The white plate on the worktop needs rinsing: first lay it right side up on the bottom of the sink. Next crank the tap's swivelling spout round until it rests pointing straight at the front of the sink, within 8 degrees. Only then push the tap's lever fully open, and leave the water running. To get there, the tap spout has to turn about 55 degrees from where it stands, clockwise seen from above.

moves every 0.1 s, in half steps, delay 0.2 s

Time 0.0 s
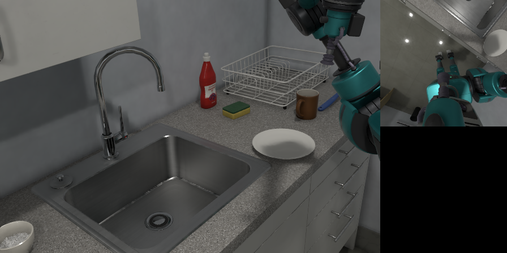C527 R563562423487599503492496600040e571549484

hold
R498500502
R492502506498500500500
R482506516496500498500
R470512528494500498500
R457518537490500498500
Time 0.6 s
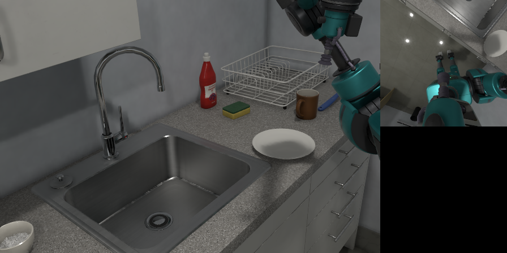C527 R562562424487599502492497600040e571550484

R449524547488500498500
R441534559488500496500
R435546569486502496500
R433558579486502498500
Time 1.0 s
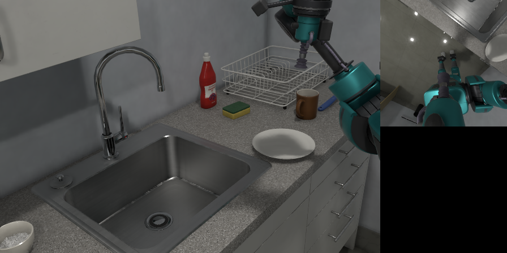C527 R552567433489599494492505600040e567556494

R435570587486504498500
R439584593486506498500
R446598601488506498500
R458608605492508498500
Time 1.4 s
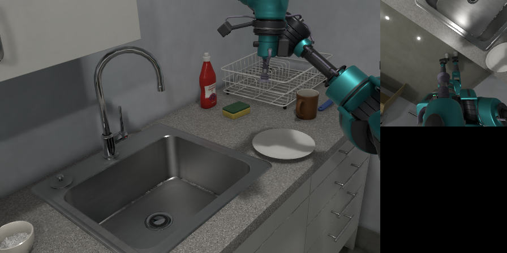C527 R538581451491598483495516598040e565570512

R472616608494510498500
R488620608496510498500
R506622608500510498500
R524620604504510498500
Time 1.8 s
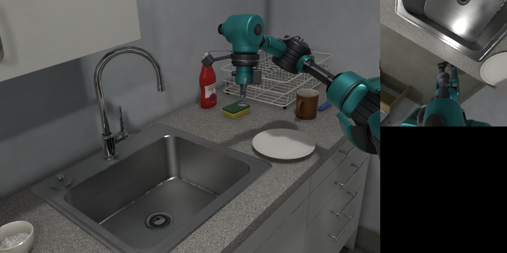C527 R530606475492597477502523597040e573590531

R539616599506510498500
R553608593508508496500
R563598585510506496500
R571586577512506496500
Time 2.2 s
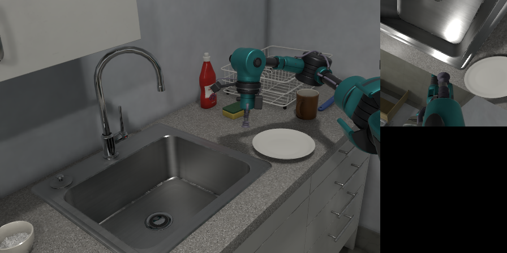C527 R536633498492598480509520597040e593606543

R575572567514506494500
R573558557514504494500
R567548549514502494500e578480491
R561538539512500494500e564470489
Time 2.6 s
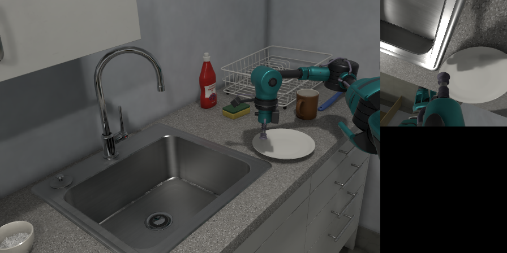C527 R553651514494599490514511598040e617614546

R554526531510500494500e552482489
R542518525508502496500e538490489
R530512514506500496500
R516506508
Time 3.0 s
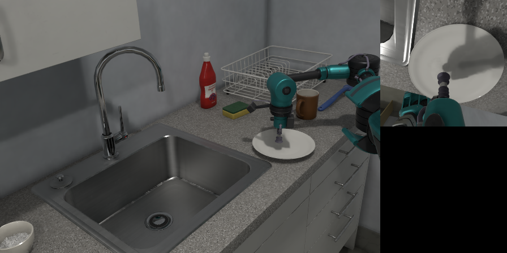C527 R566658522498600498515502599040e632610543

hold
hold
hold
R500502500500500500460
R502506502
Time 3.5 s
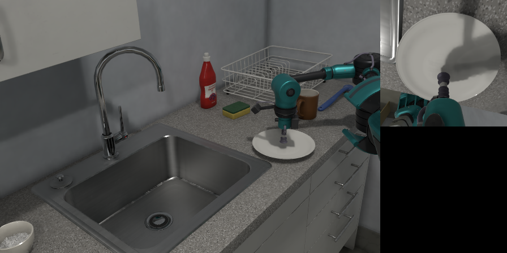C527 R569660524500600500515500599040e636609542

R502508504
R502508504
R502510504
R502510506
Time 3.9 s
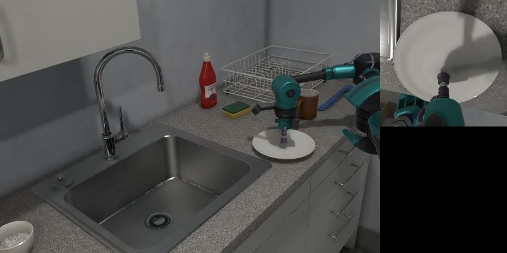C527 R569661524500600500515500599000e637609542

R502508506
R502508504
R500508502
R500508502
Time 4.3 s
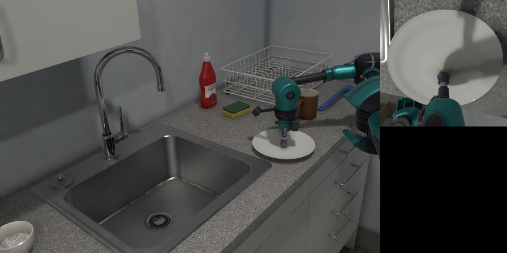C527 R569663525500600500515500599000e637609542

R500510500
R500510500
R500508500
R500510500
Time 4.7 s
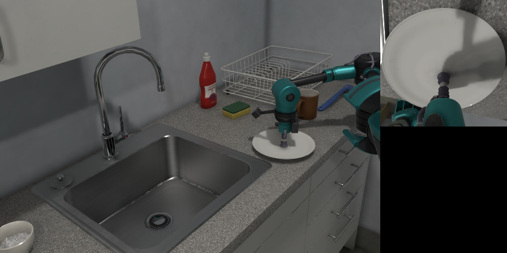C527 R570665526500600500515500599000e637609542

R500500500
hold
hold
hold
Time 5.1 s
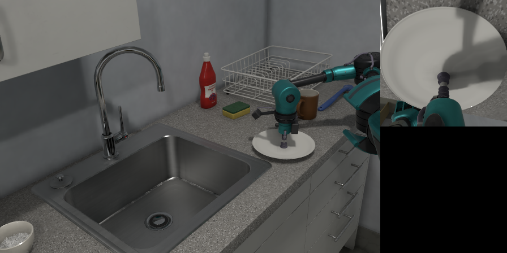C527 R569665526500600500515500599000e637609542

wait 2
R500498500
R498492498
R496478498
R492464496
R486450494
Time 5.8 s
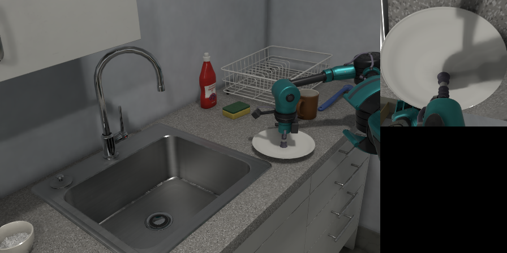C527 R569664525500600500515500599000e637609542

R476442492
R460450485
R444464479
R426480473
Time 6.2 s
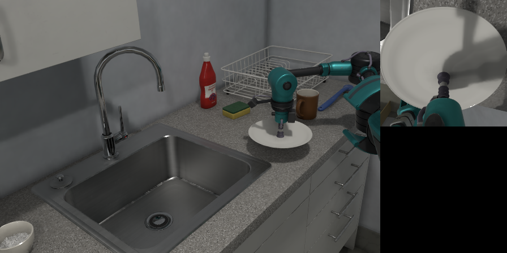C527 R565653524500600500515500599000e634608543

R412492469
R406498467
R405500465
R403502463
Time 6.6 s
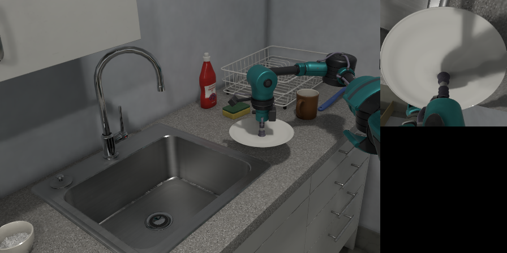C527 R548650518500600500515500599000e615609546

R403502463
R403502465e402502469
R405502465
R404500467
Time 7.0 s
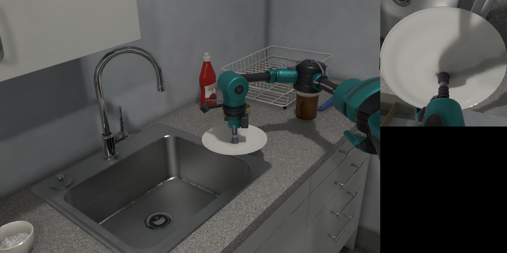C527 R526651510501600500515500599000e591612542

R402502467
R404502467
R408506467
R416520471
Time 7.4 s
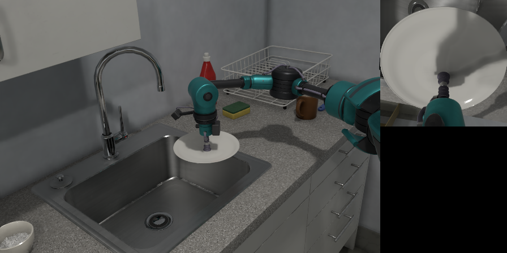C527 R504651503501600500515500599000e570612533

R428538475
R446562481
R460580487
R470590494
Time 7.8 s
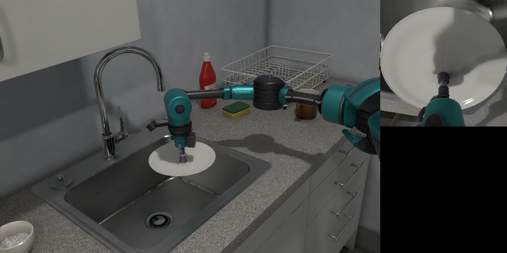C527 R487658496501600500515500599000e555614519

R478594496
R488594498
R494594502
R498590504
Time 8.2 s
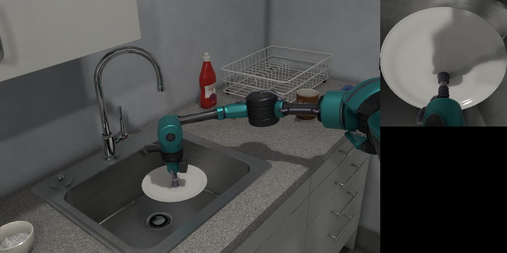C527 R481678494500600500515500599000e549623510

R500584504
R500568504
R500550504
R500530504
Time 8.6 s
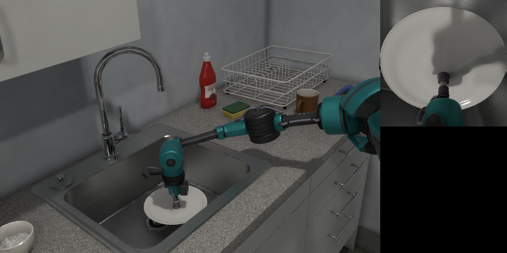C527 R481698494500600500515500599000e548632503

R500512502
hold
hold
hold
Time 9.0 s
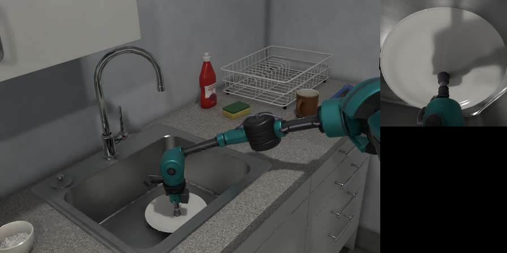C527 R481704494500600500515500599000e547636499

R500500500
R500504500
R500508500
R500508500
R500508500
R500508500
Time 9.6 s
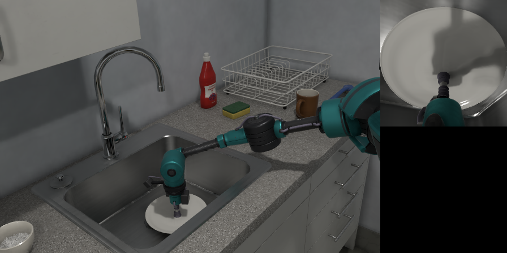C527 R481705494500600500515500599000e547637498

R500508500
R500506500
R500506500
R500510500
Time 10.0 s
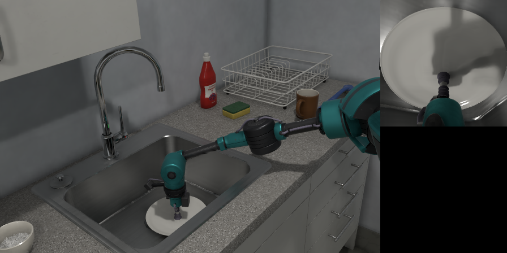C527 R481707494500600500515500599000e547638496

R500498500
hold
hold
hold
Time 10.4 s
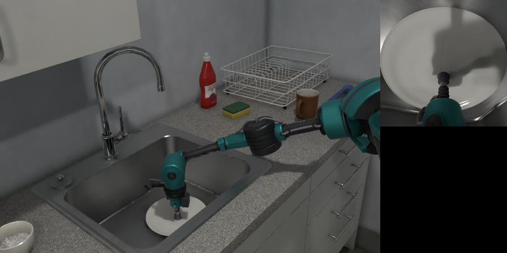C527 R481708494500600500515500599000e547638496

hold
hold
R500500500500500500530
hold
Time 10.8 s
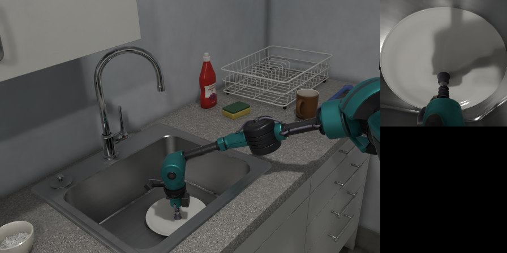C527 R481708494500600500515500599000e547638496

hold
hold
hold
hold
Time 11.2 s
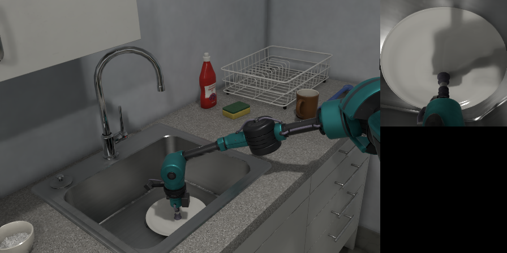C527 R481708494500600500515500599040e547638496

hold
R500498500
R500492500
R500478500
R502460500500500504500
R506438500502500508500
R510422500502500512500
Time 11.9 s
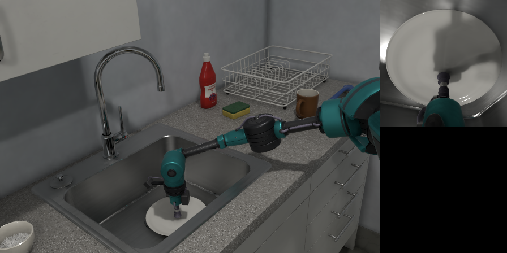C527 R481704494499600500515500599040e547637498

R514408500500500516500
R516402506502500518500
R518402516502500520500
R518406528502500522500
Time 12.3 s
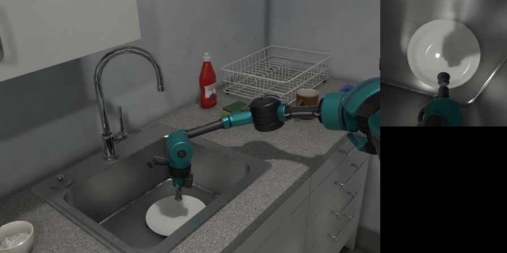C527 R483686494488599502515500599040e553628513

R517408540502500522500
R517410548502500524500
R519412552502500524500
R517414556502500524500
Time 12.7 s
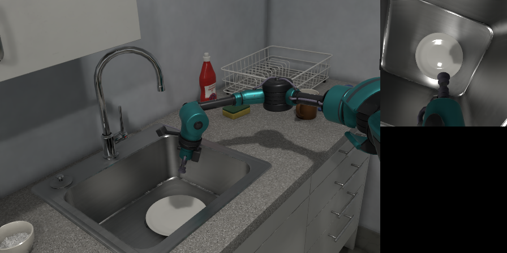C527 R487665501471596504515501599040e563619527

R511420562502500522500
R507422566502500522500
R503426572502500524500
R499428576502500524500
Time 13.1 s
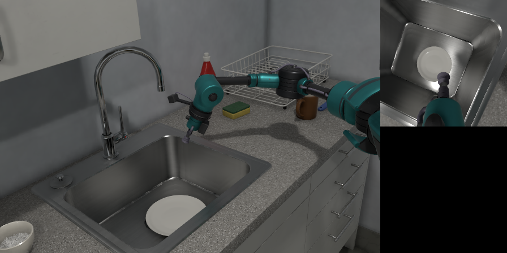C527 R491646515454589505515502599040e576614536

R497430576504502522500
R497430576504502522500
R495432576502500522500
R489436572502500522500
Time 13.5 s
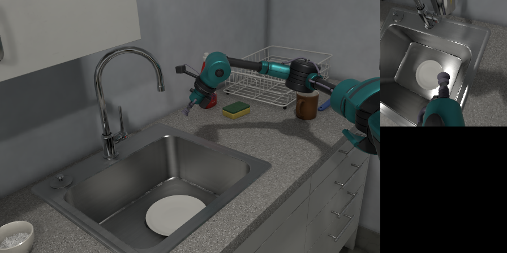C527 R491630531439579508515502599040e585611540

R477442560502500518500
R465450543502500514500
R450460527
R440470513502500504500e438478471
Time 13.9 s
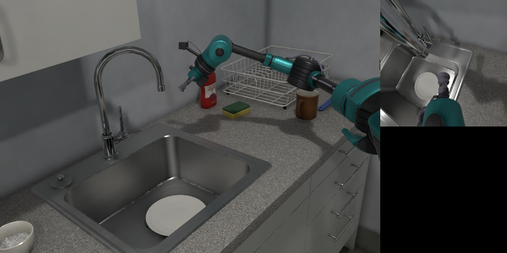C527 R488616546428569508514503599040e587609541

R440478499e442476467
R450482489e448486467
R468490474500504500500e470490480
R485496460500506500500e488494492
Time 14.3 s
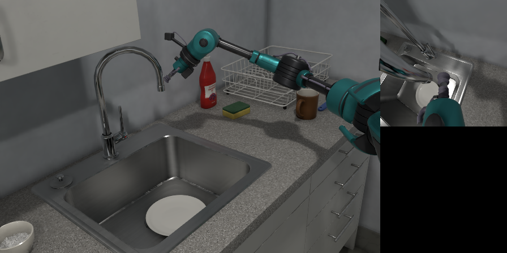C527 R475610548426567508514503599040e575606535

R499496452502508500500
R503498448500510500500
R503502448500510500500
R503500448500510500500
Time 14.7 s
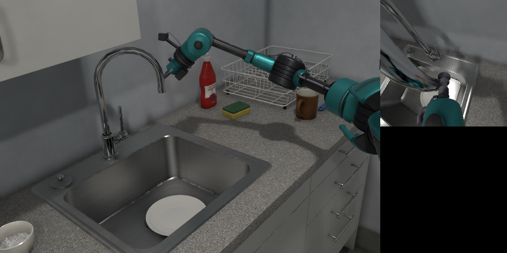C527 R472609539427567512519502598040e571604533

R501500448500512500500
R497500446500512500500
R493500448500512500500
R491500448500510500500
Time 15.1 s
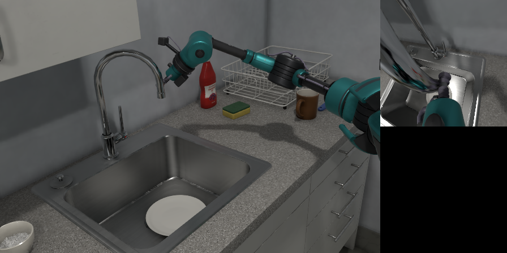C527 R473609528428567519527503596040e570604532

R487500448500510500500
R483500450500512500500
R481500452500512500500
R479500452500510500500
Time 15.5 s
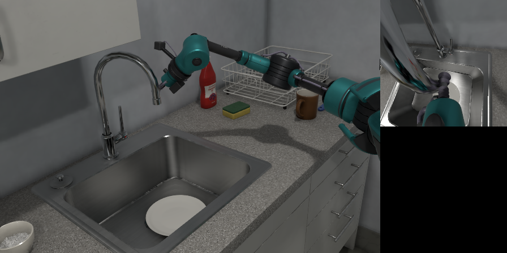C527 R470609516429567525535503594040e565602528

R477500456500510498500
R477500460500510498500
R480500468500508500500
R484500478500506502500
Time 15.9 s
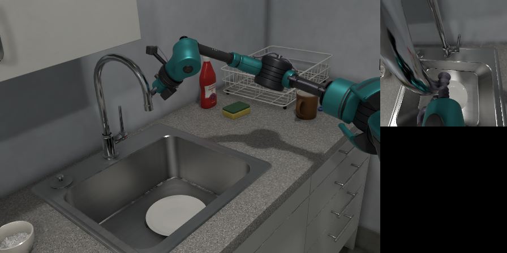C527 R465609506432567530543502590040e558600521

R490500490500504500500
R498500496
R504500502
R510500508
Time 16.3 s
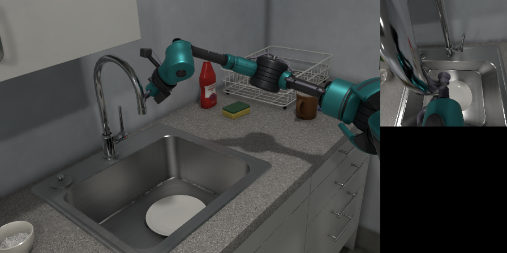C527 R462609502433567533546502589040e554599516

R524500516
R536500525
R540500529
R536500527
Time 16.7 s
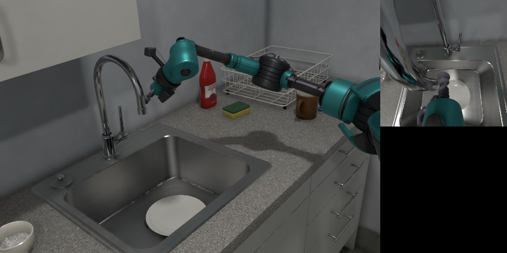C527 R466609505433567533546502589040e556599518

R522502516
R510502508
hold
hold
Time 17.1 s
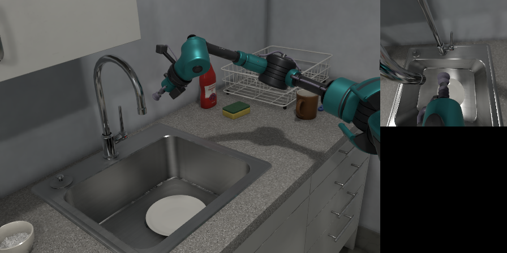C527 R472609509433567533546502589040e562600525

hold
R498510500
R498532500500500498500e490540500
R498548500e484570502
R498552500e486576504
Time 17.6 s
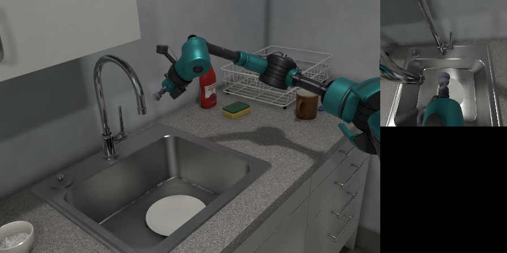C527 R472610510433567533546502589040e562601525

R500542500e488572502
R502540500e490570502
R502530500e490562500
R502516500500500502500e490548498
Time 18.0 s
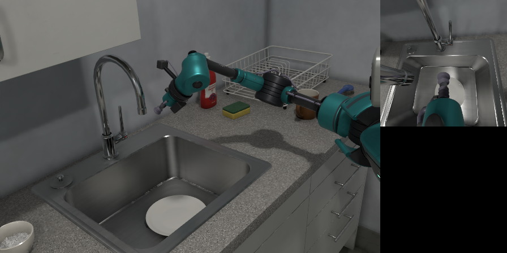C527 R472621509434568533546502589040e559617526

R502500500e492526496
hold
hold
hold
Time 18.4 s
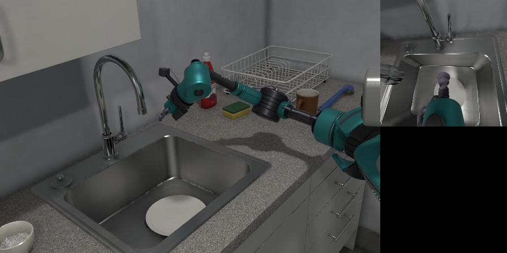C527 R473625510433567533546503589040e557627525

R500502500
hold
R498502504502500502500
R494504512504498504500
R490506524506496506500
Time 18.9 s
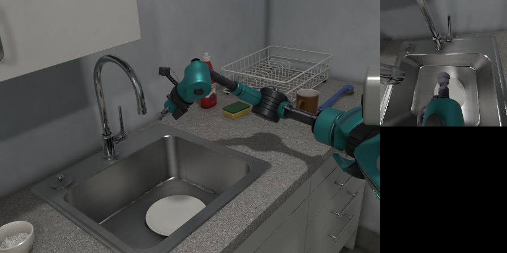C527 R473625510433567533546503589040e557627525

R483510536512494510500
R477512548516492514500
R473514554518488518500
R471514556520486520500
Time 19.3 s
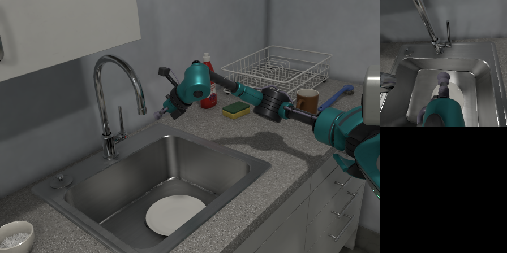C527 R470626515429562535544500590040e559629527

R469514556520484522500
R467512556520484524500
R463512555520486526500
R461512553520488526500
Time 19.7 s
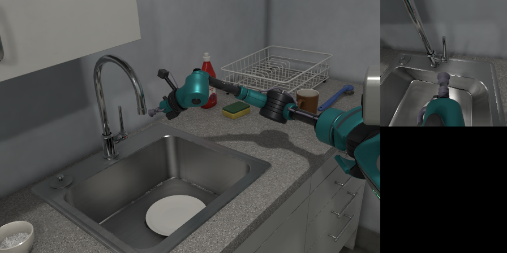C527 R464629527418545535535492593040e565632531

R459512551520488526500
R459510549520490526500
R459510545520494526500
R458510531516498522500
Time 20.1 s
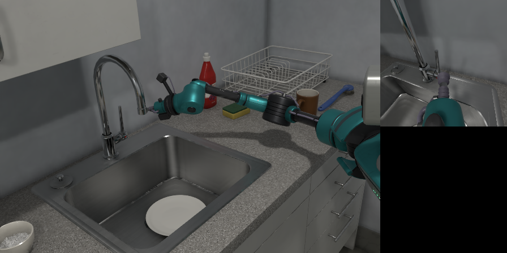C527 R455632539408524531528483595040e566636532

R458506517512500518500
R456504507508500514500
R458504501504502510500
R464502497502506506500
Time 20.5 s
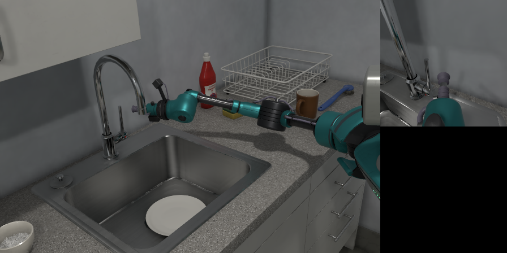C527 R446633547405504531529476593040e560638527

R474502498502506504500
R484500500502502504500
R492498500502500504500
hold
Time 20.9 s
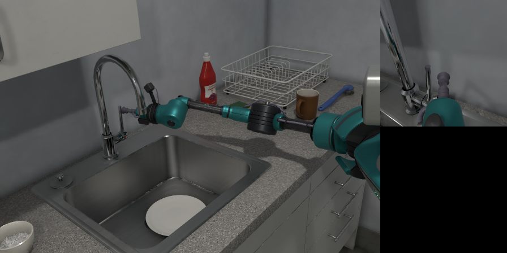C527 R439634547406498533533476591040e551636519

hold
hold
hold
R498502500500502500500
R494500500500504500500
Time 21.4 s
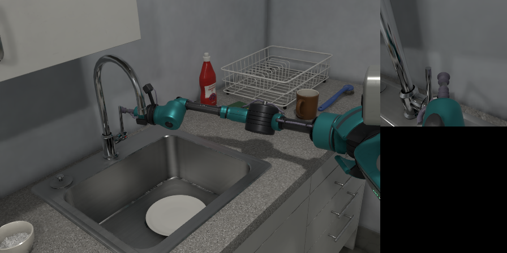C527 R438634547406496533533475591040e550635518

R492500500498504498500
R490498500498504498500
R490498500498504500500
R490500498500504500500
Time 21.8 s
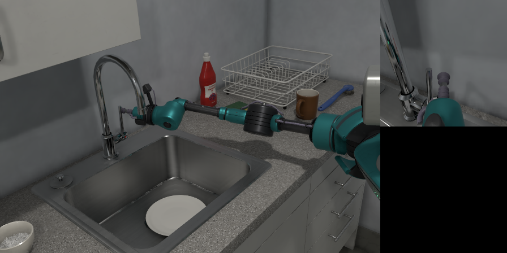C527 R437634547406497535535476591040e549635516

R492500496
R494498492500500500500
R496498490500498502500
R500500492502496502500
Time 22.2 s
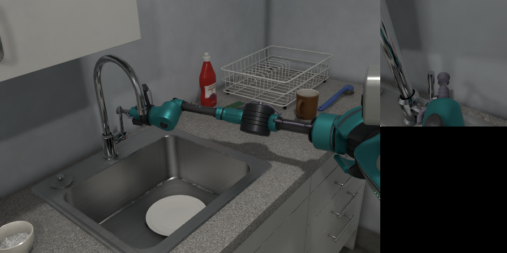C527 R435634546407497537537476590040e545633512

R504500492502494504500
R506500492502492504500
R508500492502492502500
R508500490502494502500
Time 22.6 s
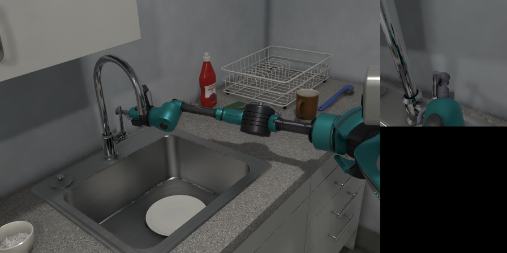C527 R434634544406495535535476591040e546634513

R510500490500494502500
R508502488500494502500
R508502490500494500500
R506502488500494500500
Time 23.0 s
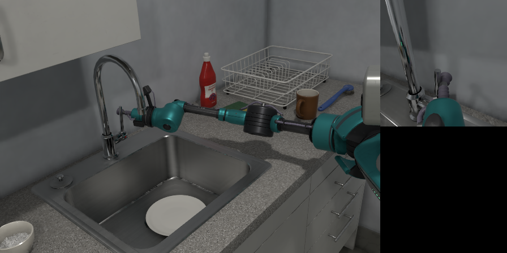C527 R436634543405493530531476592040e549636516

R504500486500494500500
R504500486500494500500
R506502484500494500500
R506502484
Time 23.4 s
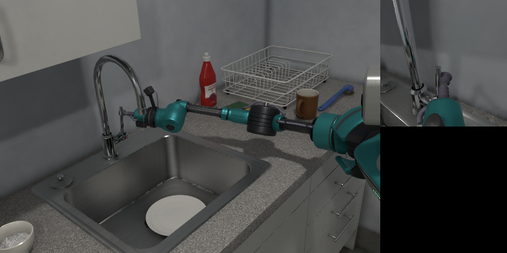C527 R438634542404493526527476593040e552637519

R506502484500494500500
R504504482
R504504482500494500500
R504504482500494500500
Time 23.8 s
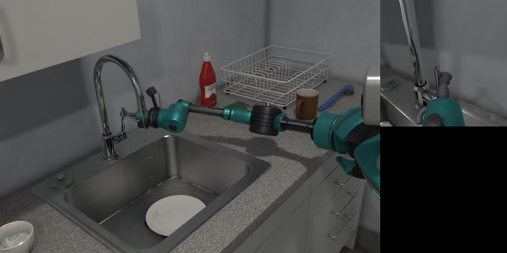C527 R439634540403493523524476594040e554638522

R504504484500494500500
R504506482
R504506482500496500500
R504506482502494500500
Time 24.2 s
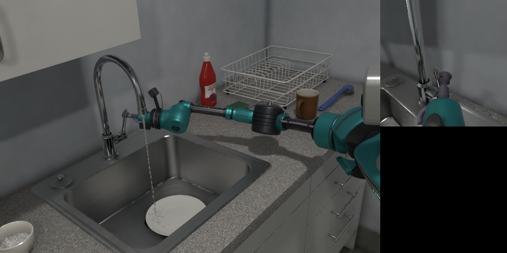C527 R441635538402493520521476595040e556638523

R502506484502494500500
R502508482500494500500
R502508482
R502508482500496498500
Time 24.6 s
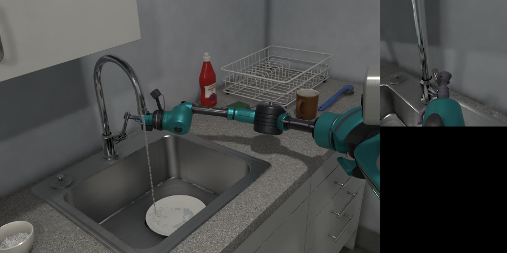C527 R442636537402492517519476595040e557639525

R502510482500494498500
R502510484
R500510484
R498510484500496498500
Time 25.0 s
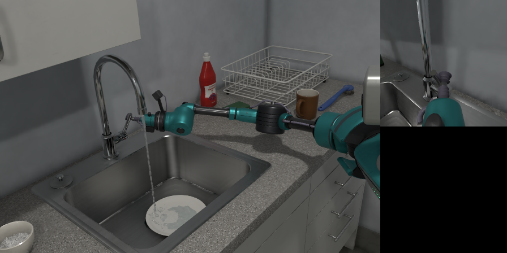C527 R443637536401493515516476596040e559639526

R498510484
R498510486500498498500
R498510486
R498512486500496498500
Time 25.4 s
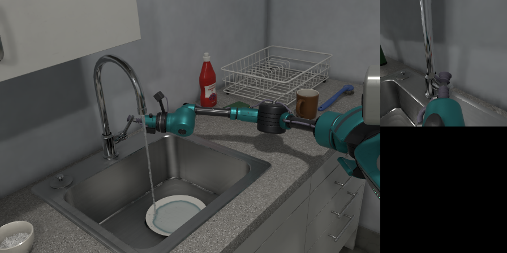C527 R444638535401493513514476596040e560640527

R498512484
R498512484
R498500498500500500500
hold
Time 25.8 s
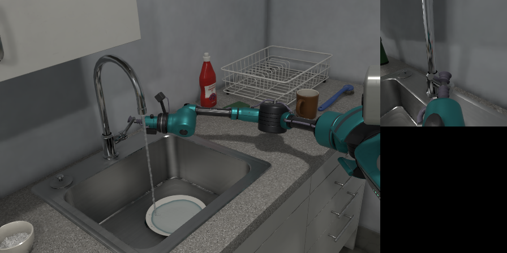C527 R445638534401493512513476596040e561640528

hold
hold
hold
hold
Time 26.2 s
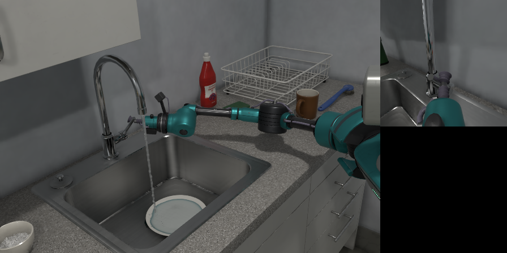C527 R445638534401493512513476596040e561640528

hold
hold
R500500500
R500498504500502500500
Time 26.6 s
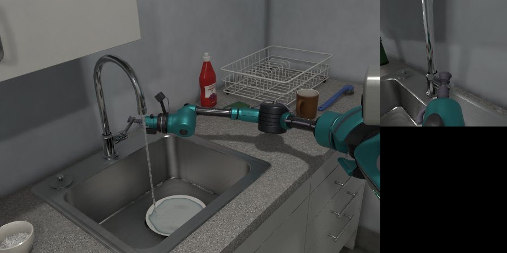C527 R445638534401493512513476596040e561640528

R502492516500504500500
R506486524500504502500
R516472522
R524464514500500502500
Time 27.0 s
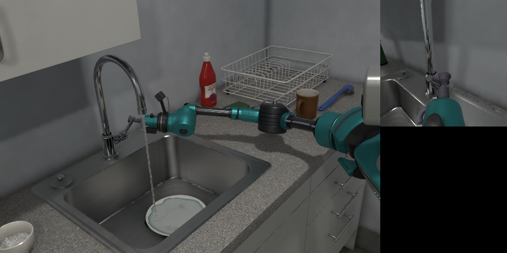C527 R445637535401493513514476596040e561639528

R532462504500500498500
R538462499498500492500
R542468497496500482500
R544472495496500476500
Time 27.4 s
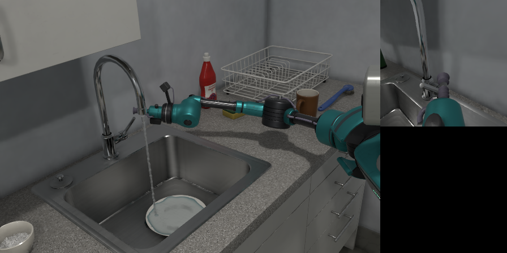C527 R450630539401492514515476596040e566637532

R544476495496502472500
R542476495494504470500
R542476495494502468500
R540478495496500468500
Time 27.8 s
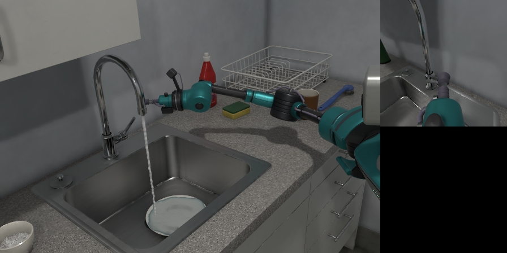C527 R460624538402509515512477596040e574633537

R530482494496500470500
R518488498496500476500e494480498
R508496500498498486500
hold
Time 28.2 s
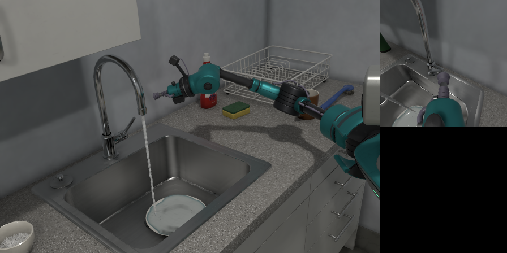C527 R468619536407532515508478597040e576629538

hold
hold
hold
hold
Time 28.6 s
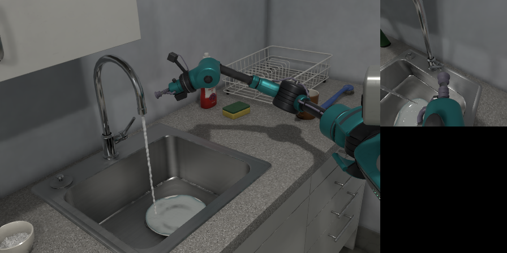C527 R469618536409538514506478597040e576627538

hold
hold
hold
hold
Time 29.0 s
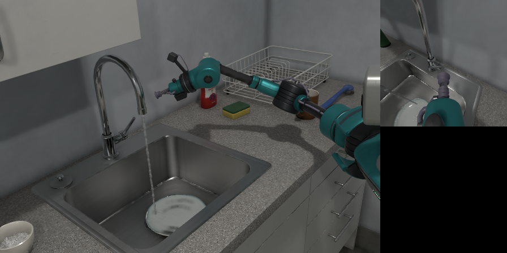C527 R469618536409538514506478597040e576627538

hold
hold
hold
hold
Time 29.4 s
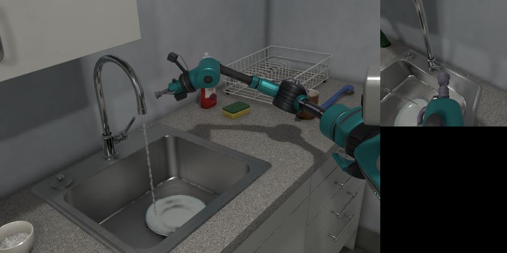C527 R469618536409538514506478597040e576627538

hold
hold
hold
hold
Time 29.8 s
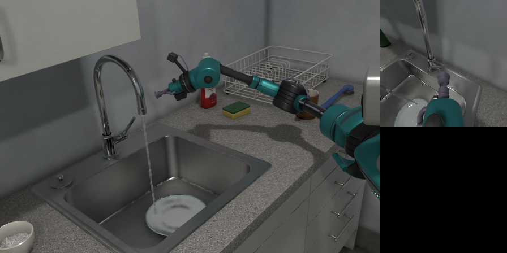C527 R469618536409538514506478597040e576627538

hold
hold
hold
hold
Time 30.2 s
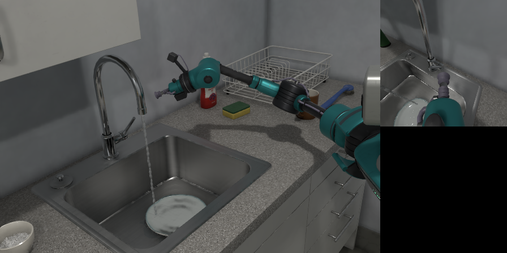C527 R469618536409538514506478597040e576627538

done
